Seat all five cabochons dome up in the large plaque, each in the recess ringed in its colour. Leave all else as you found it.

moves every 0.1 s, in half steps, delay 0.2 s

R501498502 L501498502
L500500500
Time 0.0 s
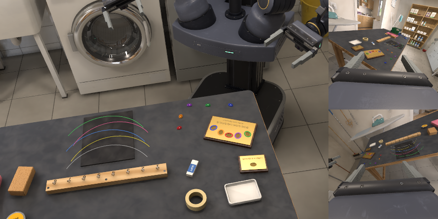C545 R443695553525535410405528484110e469633659 L563709504416513447445486582110e606634576

L500502492499500498500
L498508478498498492500
L495514462497496488500
L488520447495496485500
L483524430496494480500
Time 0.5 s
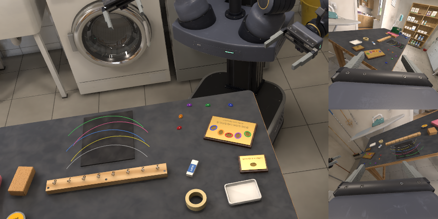C545 R443695553525535410405528484110e469633659 L563709502417515446445488582110e606634575

L477526417496494478500
L470528407495492476500
L458528400494490475500
L446526397494490473500
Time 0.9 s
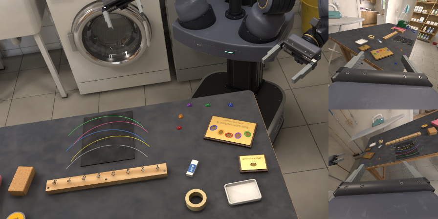C545 R443695553525535410405528484110e469633659 L560714489421523443441497581110e607637568

R501500502 L432524397496490474500e491528434
L421524404501490475500e486532433
L410522416503490476500e478534433
L398522432508490477500e467534433
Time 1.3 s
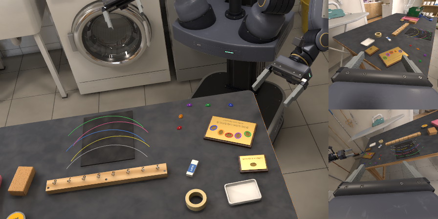C545 R443695553525535410405528484110e469633659 L548720468430535438437511577110e605642555

L387522450512492478500e460534435
L380522469517496480500
L378524488521498481500e446536443
L386524509522500483500e440532451
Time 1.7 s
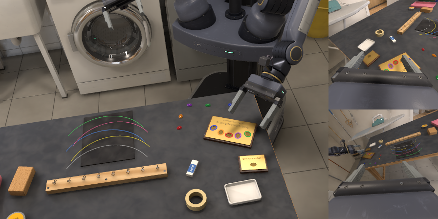C545 R443695553525535410405528484110e469633659 L528725453440548436435518574110e600649541

L384522530524506482500e437532458
L394522542526508484500e441532463
L401520554527510486500
L417518556526510488500
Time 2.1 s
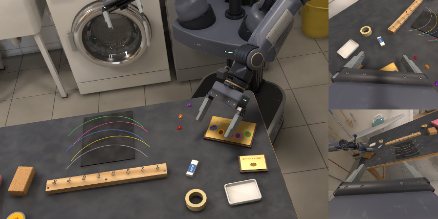C545 R443695553525535410405528484110e469633659 L504731454447565445438515577110e588656530

L429514557524510489500
L445510552521510492500
L459506544515508494500
L472504531511506495500
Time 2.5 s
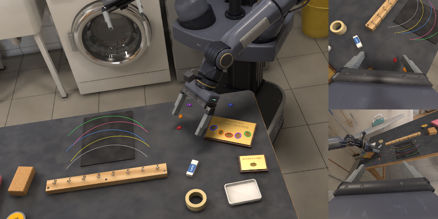C545 R443695553525535410405528484110e469633659 L486735465451579463445505583110e578662525

L485500519506504498500
hold
hold
hold
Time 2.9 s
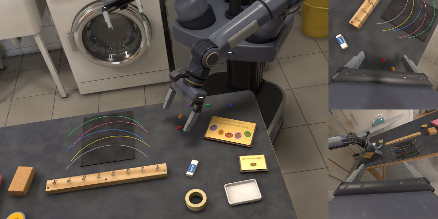C545 R443695553525535410405528484110e469633659 L479736472453583471449500586110e573665523

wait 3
L502498501
hold
hold
L501512502500504500460
L501526504500506500460
L503534503500508500460
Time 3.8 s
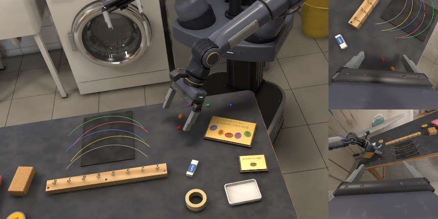C545 R443695553525535410405528484110e469633659 L479736472452583472449500586110e574665524

L503532503500508500500
L502520501500506500460
L501506502500502500460
L501498502500500500460
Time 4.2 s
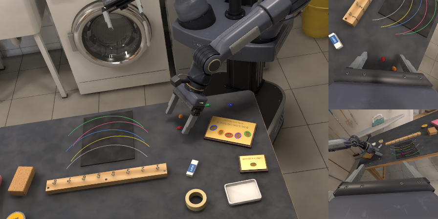C545 R443695553525535410405528484110e469633659 L479742472451583474453500588086e574668521

L501498502500500500466
hold
hold
hold
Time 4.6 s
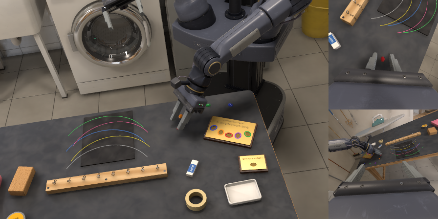C545 R443695553525535410405528484110e469633659 L479743472451583475454500589029e574669521

L502506499
L502512499
L501516502500502500500
L501514502
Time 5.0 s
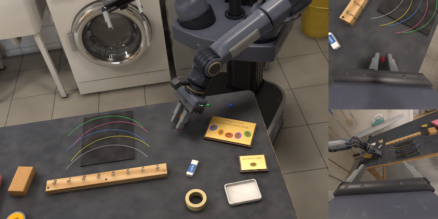C545 R443695553525535410405528484110e469633659 L479744472451583475454500589023e574669521

L501512502
L502510501
L501506502
hold
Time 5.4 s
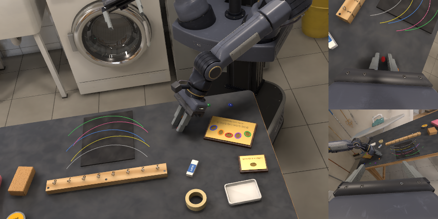C545 R443695553525535410405528484110e469633659 L479747472451583475455500589023e574671520

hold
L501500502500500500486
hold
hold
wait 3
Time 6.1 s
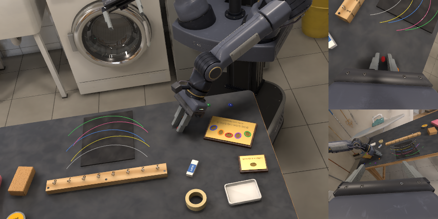C545 R443695553525535410405528484110e469633659 L479747472451583475455500589016e574671520

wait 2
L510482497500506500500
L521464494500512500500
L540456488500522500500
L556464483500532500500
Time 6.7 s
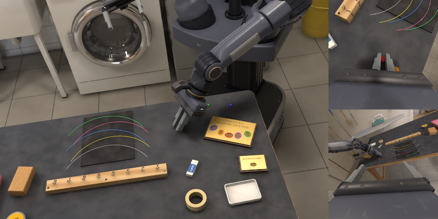C545 R443695553525535410405528484110e469633659 L480747472450583476456500590012e575671519

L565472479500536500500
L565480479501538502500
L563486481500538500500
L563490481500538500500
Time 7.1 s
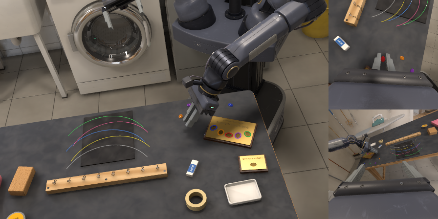C545 R443695553525535410405528484110e469633659 L490739468447583486475500597013e586674518

L563492481500536500500
L563496481500536500500
L563500479500536500500
L563502479500538500500
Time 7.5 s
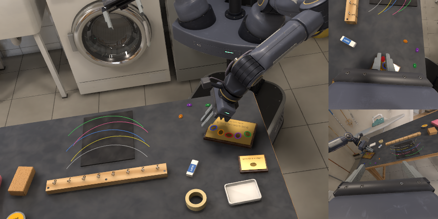C545 R443695553525535410405528484110e469633659 L503737464445583501501500600012e594682515

L563506481500538500500
L561508482500536500500
L550516485500530500500
L537518491499522498500
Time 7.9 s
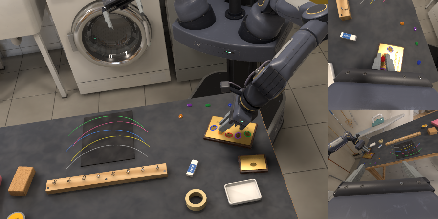C545 R443695553525535410405528484110e469633659 L516737459446583515527500596012e594689513

L520512496499512498500
L508504500
hold
hold
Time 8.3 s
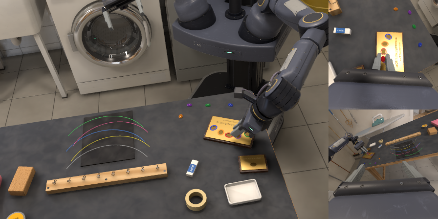C545 R443695553525535410405528484110e469633659 L524741457450583524543500590012e591694511

L501498502
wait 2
L491500505500492500500
L480502510500486500500e512486505
L475504514500488500500
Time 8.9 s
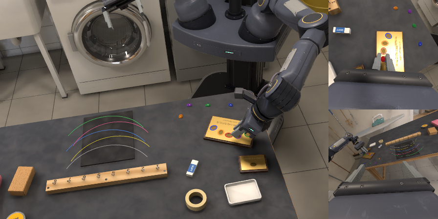C545 R443695553525535410405528484110e469633659 L524741456450583524543500590012e591694511

L473506514
L481510512
L488510508
L497508503
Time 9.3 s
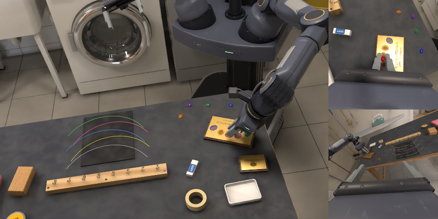C545 R443695553525535410405528484110e469633659 L519742459449583520536500593012e593692512

L499506502
L501504502
hold
hold
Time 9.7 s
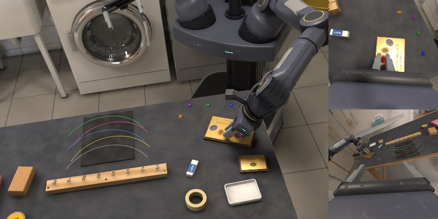C545 R443695553525535410405528484110e469633659 L517744459449583520536500593012e593693512

L501498502500500500508
hold
hold
hold
hold
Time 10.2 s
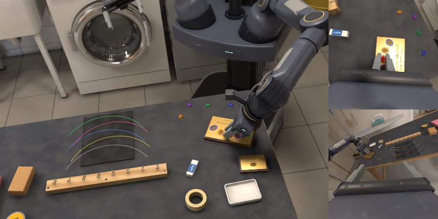C545 R443695553525535410405528484110e469633659 L517744459449583520536500593017e593693512

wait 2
L496482514500496500503
L490466530501492502500
L480462558499484502500
L470468580499478502500e559460528
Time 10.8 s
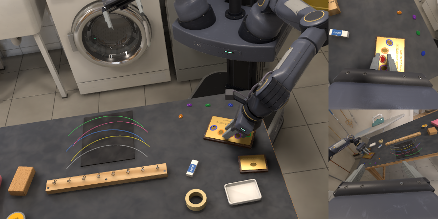C545 R443695553525535410405528484110e469633659 L517744460448583520535500594020e594692512

L464480596501476502500
L463490599501474504500
L463502601501474504500
L465514594501476502500
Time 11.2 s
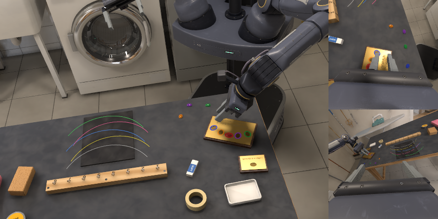C545 R443695553525535410405528484110e469633659 L512737475445583512522500597023e604683517

L474524574501480502500
L483528549501488502500
L493520525501494502500
hold
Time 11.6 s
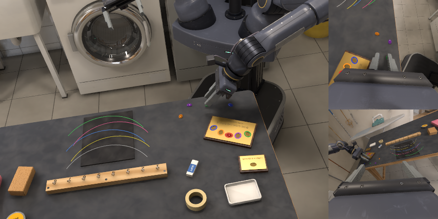C545 R443695553525535410405528484110e469633659 L505740493443582503505500600023e608673524

hold
L501498502
hold
hold
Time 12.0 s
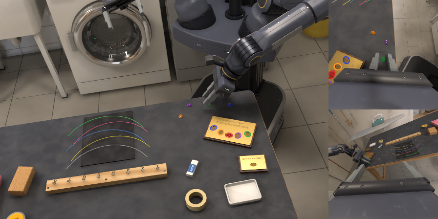C545 R443695553525535410405528484110e469633659 L504743496442581501503500600023e608672524

hold
L499500502
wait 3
L501508502500496500500
L501516502500494500500
L501518502
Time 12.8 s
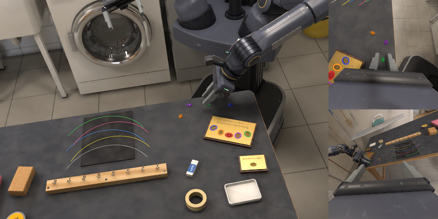C545 R443695553525535410405528484110e469633659 L504743496442581501503500600023e607673524

L501514502
L501510502
L502508501
hold
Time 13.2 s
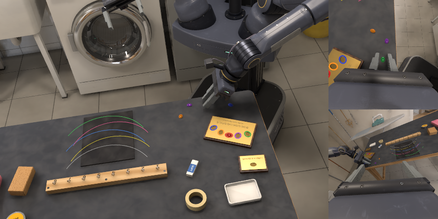C545 R443695553525535410405528484110e469633659 L504746496442581500500500600023e607673523

hold
L501500502500500500486
hold
hold
hold
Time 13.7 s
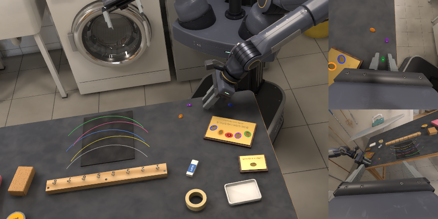C545 R443695553525535410405528484110e469633659 L504747496442581500500500600023e607674523

L500500500
hold
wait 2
L505484494500492500500
L509470489500482500500
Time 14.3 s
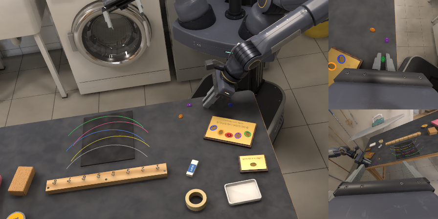C545 R443695553525535410405528484110e469633659 L504747496442581500500500600012e607674523

L516464483500472500500
L520470477500464500500
L524476474500460500500
L523482472500458500500
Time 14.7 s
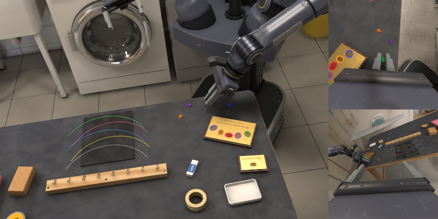C545 R443695553525535410405528484110e469633659 L506742493443581492486500599012e607668526

L522486475500460500500
L524488474498458499500
L526488474498460499500
L526490474500460500500
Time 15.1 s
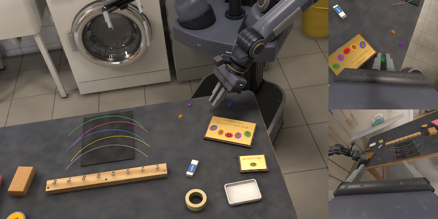C545 R443695553525535410405528484110e469633659 L510739487447581476458499591012e605658533

L526492474500460500500
L524492474500458500500
L524494474500458500500
L526496474500458500500
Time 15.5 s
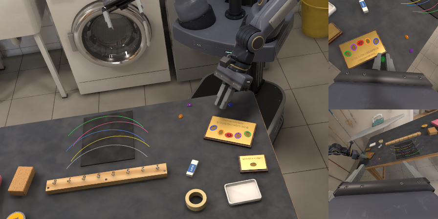C545 R443695553525535410405528484110e469633659 L515738482456581462434500575012e599650540

L526496476500460500500
L526496476500458500500e462484511
L526498476500460500500
L526498474498460499500
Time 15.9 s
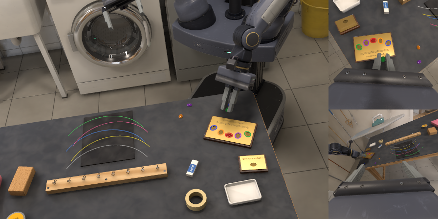C545 R443695553525535410405528484110e469633659 L520737476469582451415500553012e591645543

L526500474498458499500
L524500476500458500500
L527502477500460500500
L529504477500460500500
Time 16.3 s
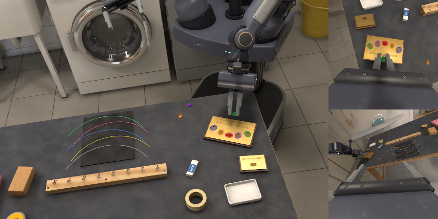C545 R443695553525535410405528484110e469633659 L525737471485581444404500526012e585644544

L524506476500460500500
L524508476500460500500
L520512482500466500500
L519514486500474500500
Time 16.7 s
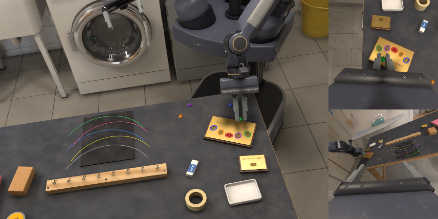C545 R443695553525535410405528484110e469633659 L530738465501582442400500498012e579645542

L510510493500486500500
hold
hold
hold
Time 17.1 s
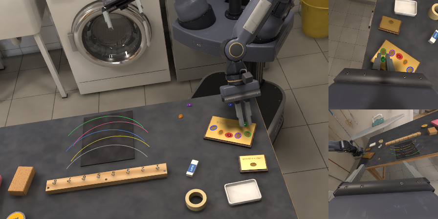C545 R443695553525535410405528484110e469633659 L533741463510582443402500483012e575648539

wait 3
L503502491500492500500
L505504482500488500500
L505506474500490500500
L507508473
L506510479
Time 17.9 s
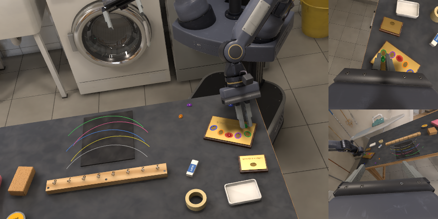C545 R443695553525535410405528484110e469633659 L533741461512582444402500478012e573649538

L505510488
L501508496
L500506500
L501502502
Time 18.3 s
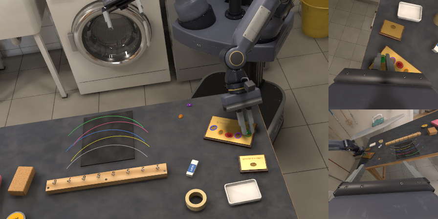C545 R443695553525535410405528484110e469633659 L534743456514582444403500477012e572651535

hold
hold
hold
L501498502500500500508
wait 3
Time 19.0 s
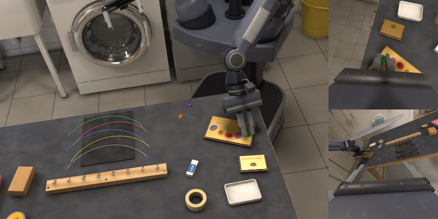C545 R443695553525535410405528484110e469633659 L534744456513582444403500477012e572652535

hold
hold
L500484513500494500503
L495468526500488500500
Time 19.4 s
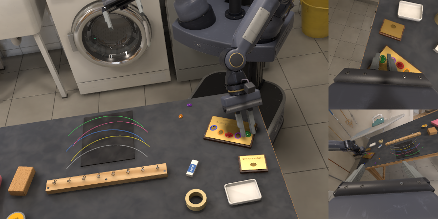C545 R443695553525535410405528484110e469633659 L534744456513582444403500477020e572652535

L491464547500478500500
L487472562500470500500
L486482571502466501500
L484488574502464501500
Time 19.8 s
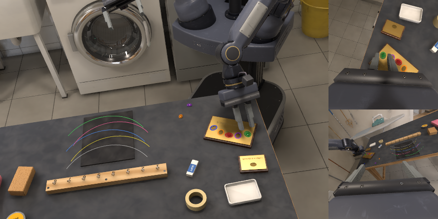C545 R443695553525535410405528484110e469633659 L533740461518582445405500469023e571649538

L485496575502464501500
L483502576502464499500
L485508575502464501500
L486514571502466501500
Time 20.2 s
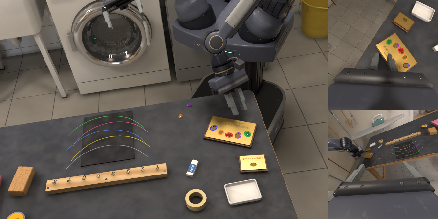C545 R443695553525535410405528484110e469633659 L530737476530583452416500446023e566646542

L490524557502472501500
L493530540502482499500
L498520521500490500500
hold
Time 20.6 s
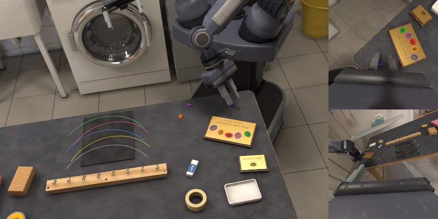C545 R443695553525535410405528484110e469633659 L527740490539583461430500428023e560647544

hold
hold
hold
L502500499
hold
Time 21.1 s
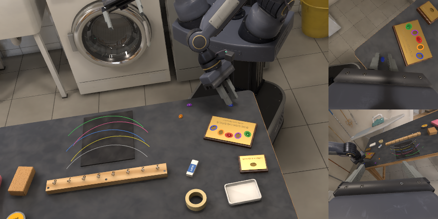C545 R443695553525535410405528484110e469633659 L526743492541583463433500425023e558647543

hold
L502498499
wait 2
L501508502500498500500
L501518504502496499500
L501520504
L502514501
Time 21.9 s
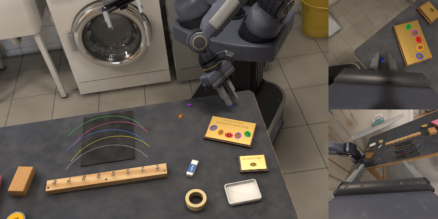C545 R443695553525535410405528484110e469633659 L527743492541583463434500425023e558648543

L502510501
L502508501
hold
hold
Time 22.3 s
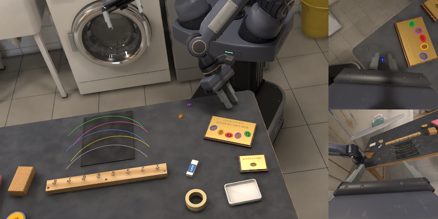C545 R443695553525535410405528484110e469633659 L527747492542583465435501424023e557649542

hold
hold
L502500499501500502486
hold
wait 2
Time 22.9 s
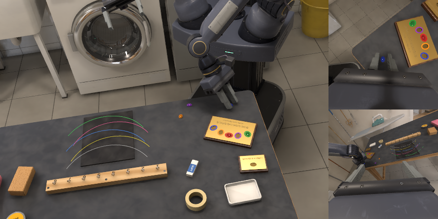C545 R443695553525535410405528484110e469633659 L527747492542584465435500424023e557650542

hold
hold
hold
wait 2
L499486498500508500500
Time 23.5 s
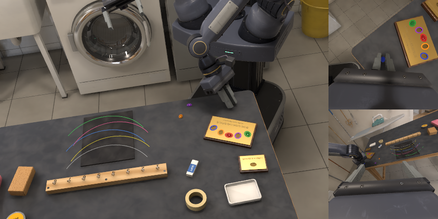C545 R443695553525535410405528484110e469633659 L527747492541584465435500424012e557649542

L498470494500516500500
L495466489498526501500
L491470484498534501500
L490478482500538500500
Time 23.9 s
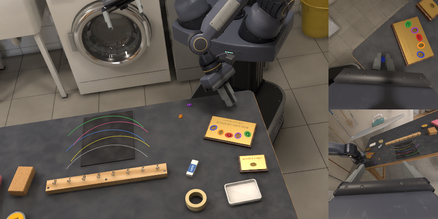C545 R443695553525535410405528484110e469633659 L526744491539584462429500429012e558648543

L490482482500540500500
L491488484500540500500
L491488484500540500500
L491490484500540500500
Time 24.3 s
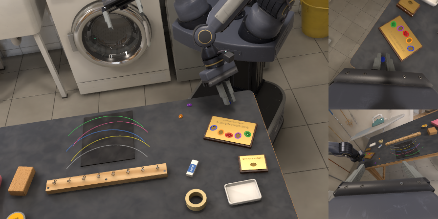C545 R443695553525535410405528484110e469633659 L524740487527584452413500451012e564645544

L490490482498538501500
L491494484498538501500
L491494484500540500500
L491494484500540500500
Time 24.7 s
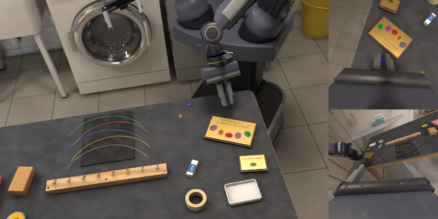C545 R443695553525535410405528484110e469633659 L522738484513583446403500477012e569643545

L489494484501540502500
L489496484501538502500
L491496484500540500500
L491496484500540500500
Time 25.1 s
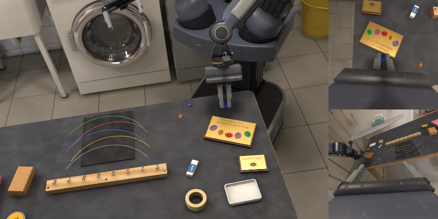C545 R443695553525535410405528484110e469633659 L519737480497584445400500505012e575643545

L491498484500540500500
L489498484499540502500
L490500486501538502500
L492500486500538500500
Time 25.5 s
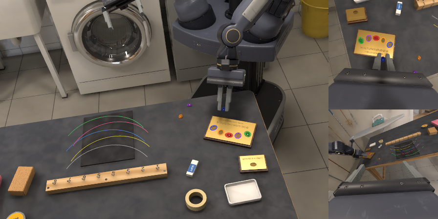C545 R443695553525535410405528484110e469633659 L517737477482584448406500533012e581644544

L492502486500538500500
L492502486500540500500
L492504488500540500500
L490506486500540500500
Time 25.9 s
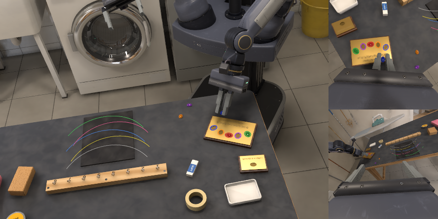C545 R443695553525535410405528484110e469633659 L515737474469584455418500557012e587647540

L490508488500538500500
L493512490498534501500
L496514493498526501500
L497510497
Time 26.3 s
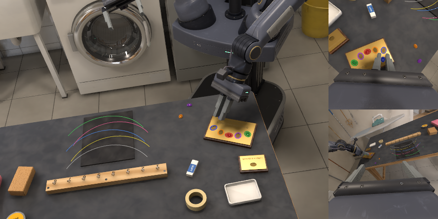C545 R443695553525535410405528484110e469633659 L513739471458584465436500577012e594655533

L498502501501504502500
hold
L502498501500500500500
hold
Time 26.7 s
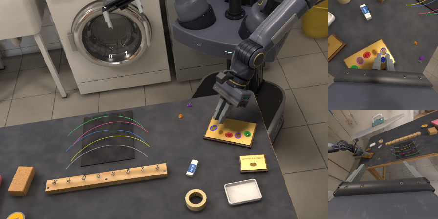C545 R443695553525535410405528484110e469633659 L512741470455583469443500582012e597659530

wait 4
L499498502
hold
hold
hold
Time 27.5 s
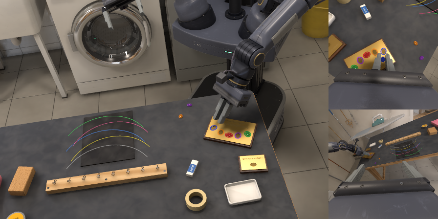C545 R443695553525535410405528484110e469633659 L512741470455584469443500582012e597659530

L493502496500502500500
L483504491500504500500
L477508486
L477508486
L483508491
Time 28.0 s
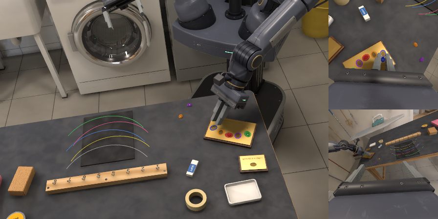C545 R443695553525535410405528484110e469633659 L510742469454584470445500583012e596661528

L489508493
L497508497
L500506500
hold
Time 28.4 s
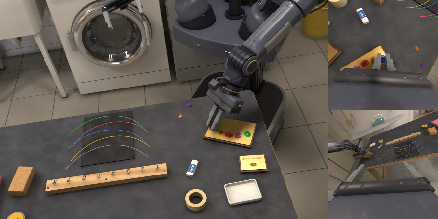C545 R443695553525535410405528484110e469633659 L506744466454584470445500583012e593664525

hold
L501500502
hold
L501500502500500500508
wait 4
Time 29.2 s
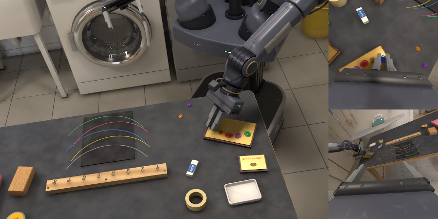C545 R443695553525535410405528484110e469633659 L506744466454584470445500583012e593664525

hold
L501500502
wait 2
L494482514500506500504
L484466530500514500500
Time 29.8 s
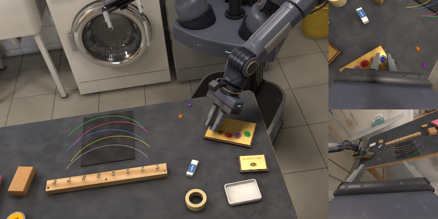C545 R443695553525535410405528484110e469633659 L506744466454584470445500583020e593664525

L470460553499524502500
L460470570499534502500
L453482581499538504500
L453492581499538504500
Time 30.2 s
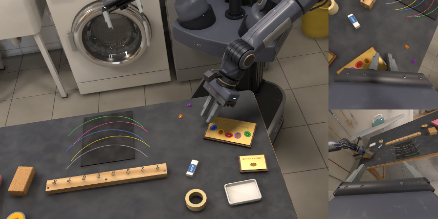C545 R443695553525535410405528484110e469633659 L502739474450583475455500589024e594663526

L454504583499538504500
L455512580499538504500
L463524565499530502500
L476530545501522502500
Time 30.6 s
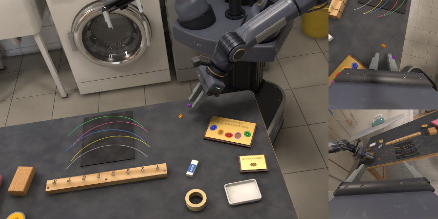C545 R443695553525535410405528484110e469633659 L493738491443582489481500598024e595665525

L488520524
L496506507501504502500
L501498502
hold
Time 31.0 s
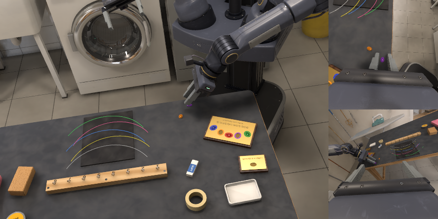C545 R443695553525535410405528484110e469633659 L488743498441581497494500600024e593669522

L502500501
L502508499500510500500
L502518499500518500500
L502520499500516500500
L501514502
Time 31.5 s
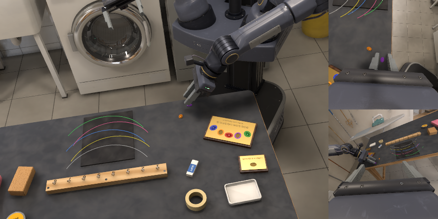C545 R443695553525535410405528484110e469633659 L488743498441581498497500600024e594671521

L501510502
L501508502
hold
hold
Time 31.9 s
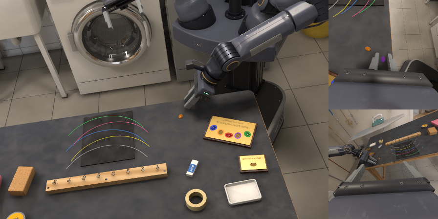C545 R443695553525535410405528484110e469633659 L488747498441581502504500600024e594675518

L501502502500500500486
hold
hold
hold
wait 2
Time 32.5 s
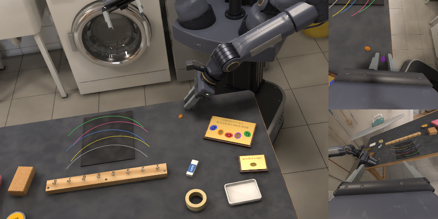C545 R443695553525535410405528484110e469633659 L488747498441581502504500600022e594676518

hold
hold
L500502500500498500497
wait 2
L508484493500494500500e501482510
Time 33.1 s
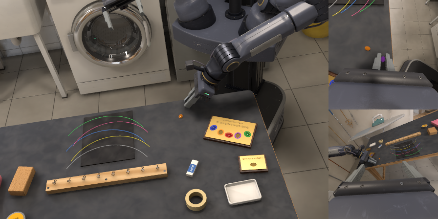C545 R443695553525535410405528484110e469633659 L488747498441581502503500600012e594675518

L517468487500486500500
L529458477500476500500
L538466468500468500500
L543476462500464500500
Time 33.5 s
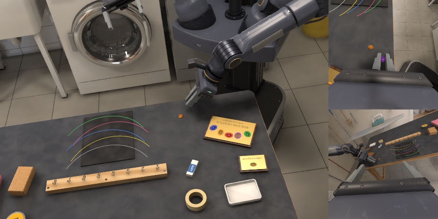C545 R443695553525535410405528484110e469633659 L490743496441581498496500600012e595672520

L543482462500462500500
L545484462500462500500
L543488462498462501500
L543490462498462499500
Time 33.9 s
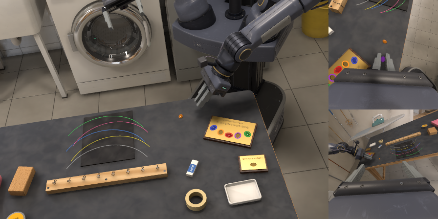C545 R443695553525535410405528484110e469633659 L499739488443581483471499596012e598663527

L543492462499462498500
L543494462500462500500
L545496462500462500500
L545496464500464500500
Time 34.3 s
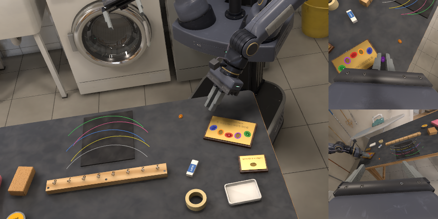C545 R443695553525535410405528484110e469633659 L508737480450581468446500584012e597655533

L547498461500462500500
L545502464500462500500
L544502464499462498500
L545504464498462499500
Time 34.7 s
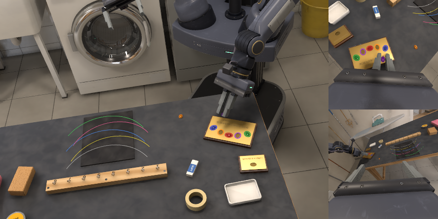C545 R443695553525535410405528484110e469633659 L517737472460581457426499567012e594650538

L544506464498464501500
L537512470500470500500
L527516479500478500500
L516514489500488500500
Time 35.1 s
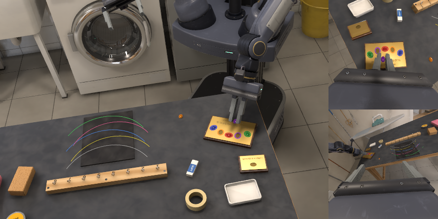C545 R443695553525535410405528484110e469633659 L525739464473581448411500546012e589648540

hold
hold
hold
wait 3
L498500492500498500500
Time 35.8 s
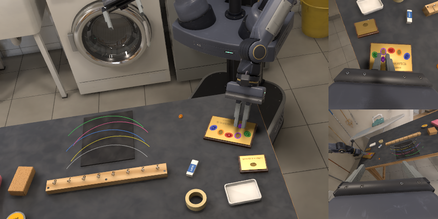C545 R443695553525535410405528484110e469633659 L528741462477581446408500539012e587648539

L492502481500496500500
L490506474e478512483
L491508476e480514483
L493508483e487512485
L497508490e494510487
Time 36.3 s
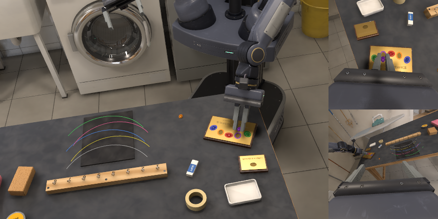C545 R443695553525535410405528484110e469633659 L527742458478581446407500538012e585650537

L499508496e495506491
L500508500e496506495
hold
hold
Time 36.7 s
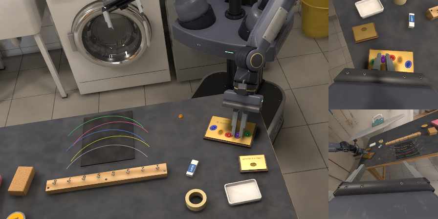C545 R443695553525535410405528484110e469633659 L525744456478581446407500538012e583652534

hold
hold
L502500499500500500508
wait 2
L501500502
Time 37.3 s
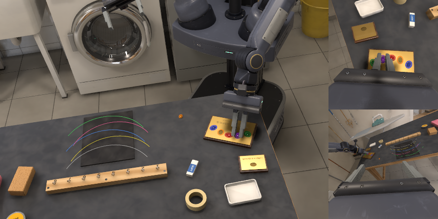C545 R443695553525535410405528484110e469633659 L525744455478581445407500538012e583652534

hold
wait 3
L488484510500498500504
L473468521
L444462536498498501500
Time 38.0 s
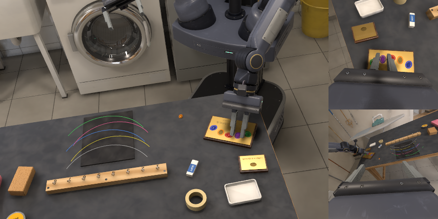C545 R443695553525535410405528484110e469633659 L525744455478581445407500538020e583652534

L425470549498496501500
L411480558498496501500
L409488560498496501500
L413496557498496501500
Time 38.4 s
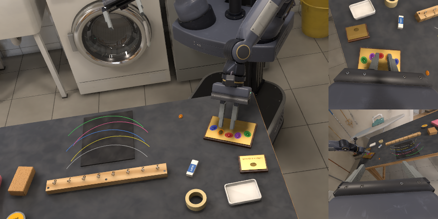C545 R443695553525535410405528484110e469633659 L515739462479580444407500536024e578649538

L411500558498496501500
L411508558500496500500
L415514557500496500500
L435522542498496501500
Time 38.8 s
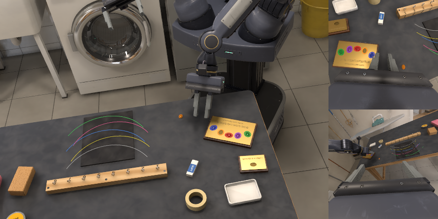C545 R443695553525535410405528484110e469633659 L497737474480580443406500533024e565648541

L455526530
L480520516
hold
L501500502
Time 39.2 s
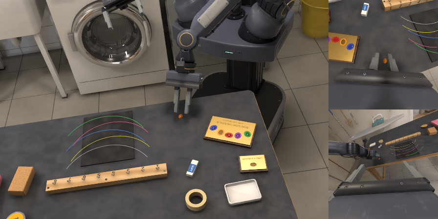C545 R443695553525535410405528484110e469633659 L483742483482579442405500531024e553650542

hold
hold
L502508501
L502516501
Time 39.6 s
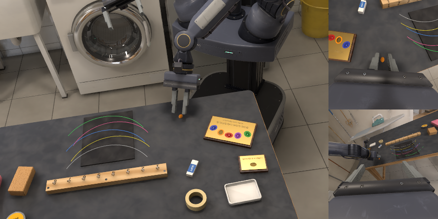C545 R443695553525535410405528484110e469633659 L482743484482579442405500531024e552651542

L502520499
L502514499
L502510499
L502508501
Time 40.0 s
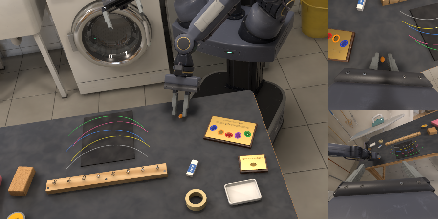C545 R443695553525535410405528484110e469633659 L482746484482579442405500531024e551652542

hold
hold
L502500501500500500486
hold
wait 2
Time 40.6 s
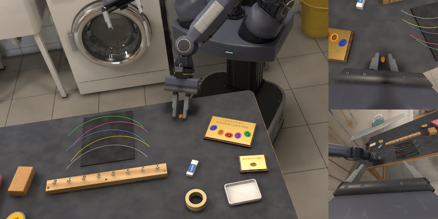C545 R443695553525535410405528484110e469633659 L482747484481579442405500531024e550652542

hold
hold
hold
L502502501502500499497
hold
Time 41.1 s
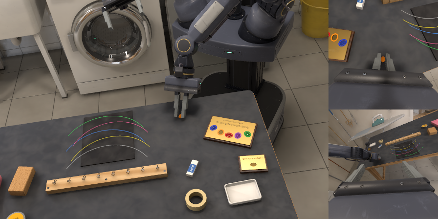C545 R443695553525535410405528484110e469633659 L482747484481579442405500531012e550652542

L502500501500500500500
hold
hold
L510482497
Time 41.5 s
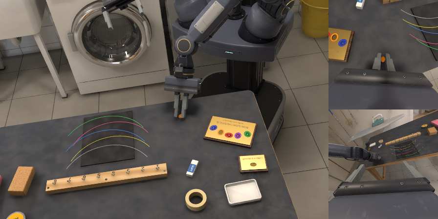C545 R443695553525535410405528484110e469633659 L482747484481579442405500531012e550652542

L522462491
L548450477500502500500
L571456466500504500500
L587468455
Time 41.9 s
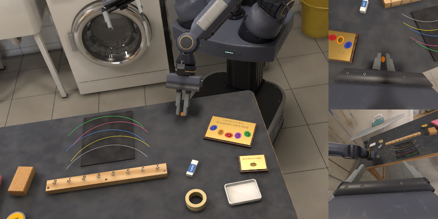C545 R443695553525535410405528484110e469633659 L485743483481579442405500531012e553651542

L593480454500504500500
L593494454
L591502456500504500500
L571514466
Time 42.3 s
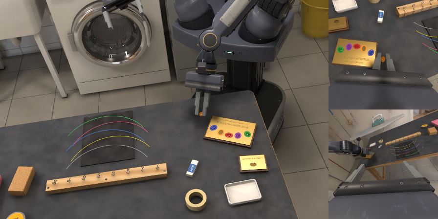C545 R443695553525535410405528484110e469633659 L502737473480579443406500533012e567647542

L552522478500502500500
L524516491
hold
hold
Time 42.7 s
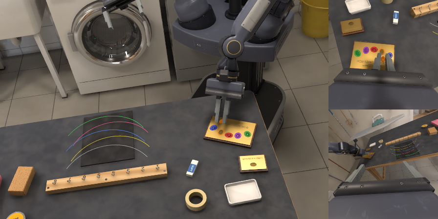C545 R443695553525535410405528484110e469633659 L515741467479579443406500535012e576647540

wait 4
L497500490
L494502481
L492506473
L492510473
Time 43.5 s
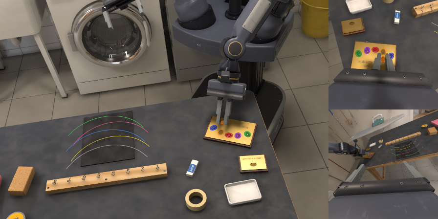C545 R443695553525535410405528484110e469633659 L515741466479579443406500535012e576647539

L496510480
L497508490
L499506496
L500506500
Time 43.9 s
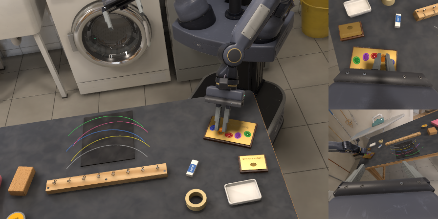C545 R443695553525535410405528484110e469633659 L513743461479580443406500535012e574651536

hold
hold
hold
L501500502500500500508
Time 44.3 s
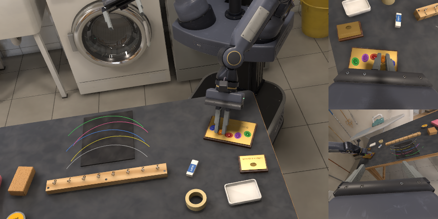C545 R443695553525535410405528484110e469633659 L513744460479579443406500535012e573651535

hold
hold
hold
hold
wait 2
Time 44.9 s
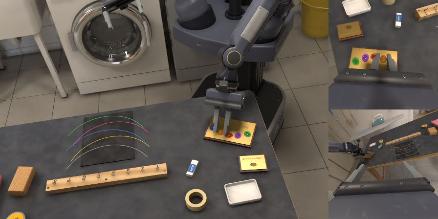C545 R443695553525535410405528484110e469633659 L513744460479579443406500535020e573651535

hold
L502480501500502500540
L504458505500502500540
L510434518500504500540
L516422533502506499540
L524424547504508499529
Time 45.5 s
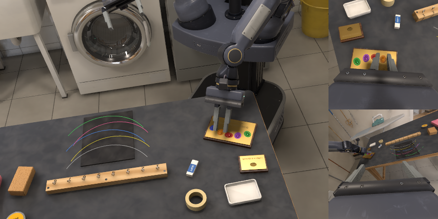C545 R443695553525535410405528484110e469633659 L513741461478579443407500536027e575650536

L528434558506510498500
L528452560506512498500
L524468551504510499500
L515486529502506499500
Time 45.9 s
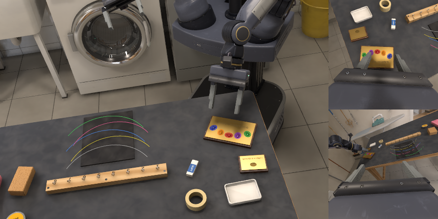C545 R443695553525535410405528484110e469633659 L517726469476581446409500541070e586643545

L506494513
hold
hold
hold
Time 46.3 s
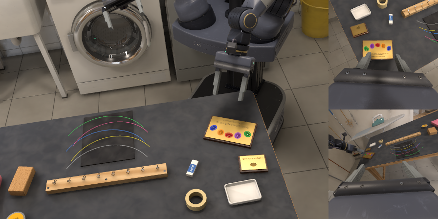C545 R443695553525535410405528484110e469633659 L521722476474582449411500545070e591640551

hold
hold
hold
L502498501
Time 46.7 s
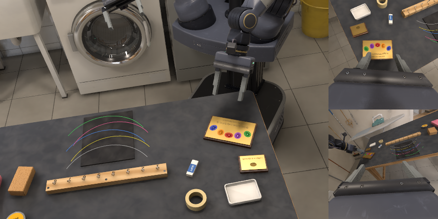C545 R443695553525535410405528484110e469633659 L520722476474582449411500545070e591641551

hold
hold
hold
hold
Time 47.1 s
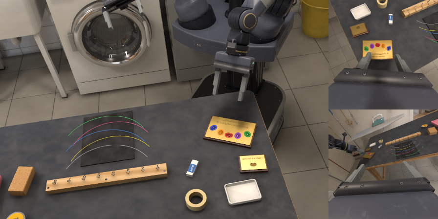C545 R443695553525535410405528484110e469633659 L520722476474582449411500545070e591641551

done
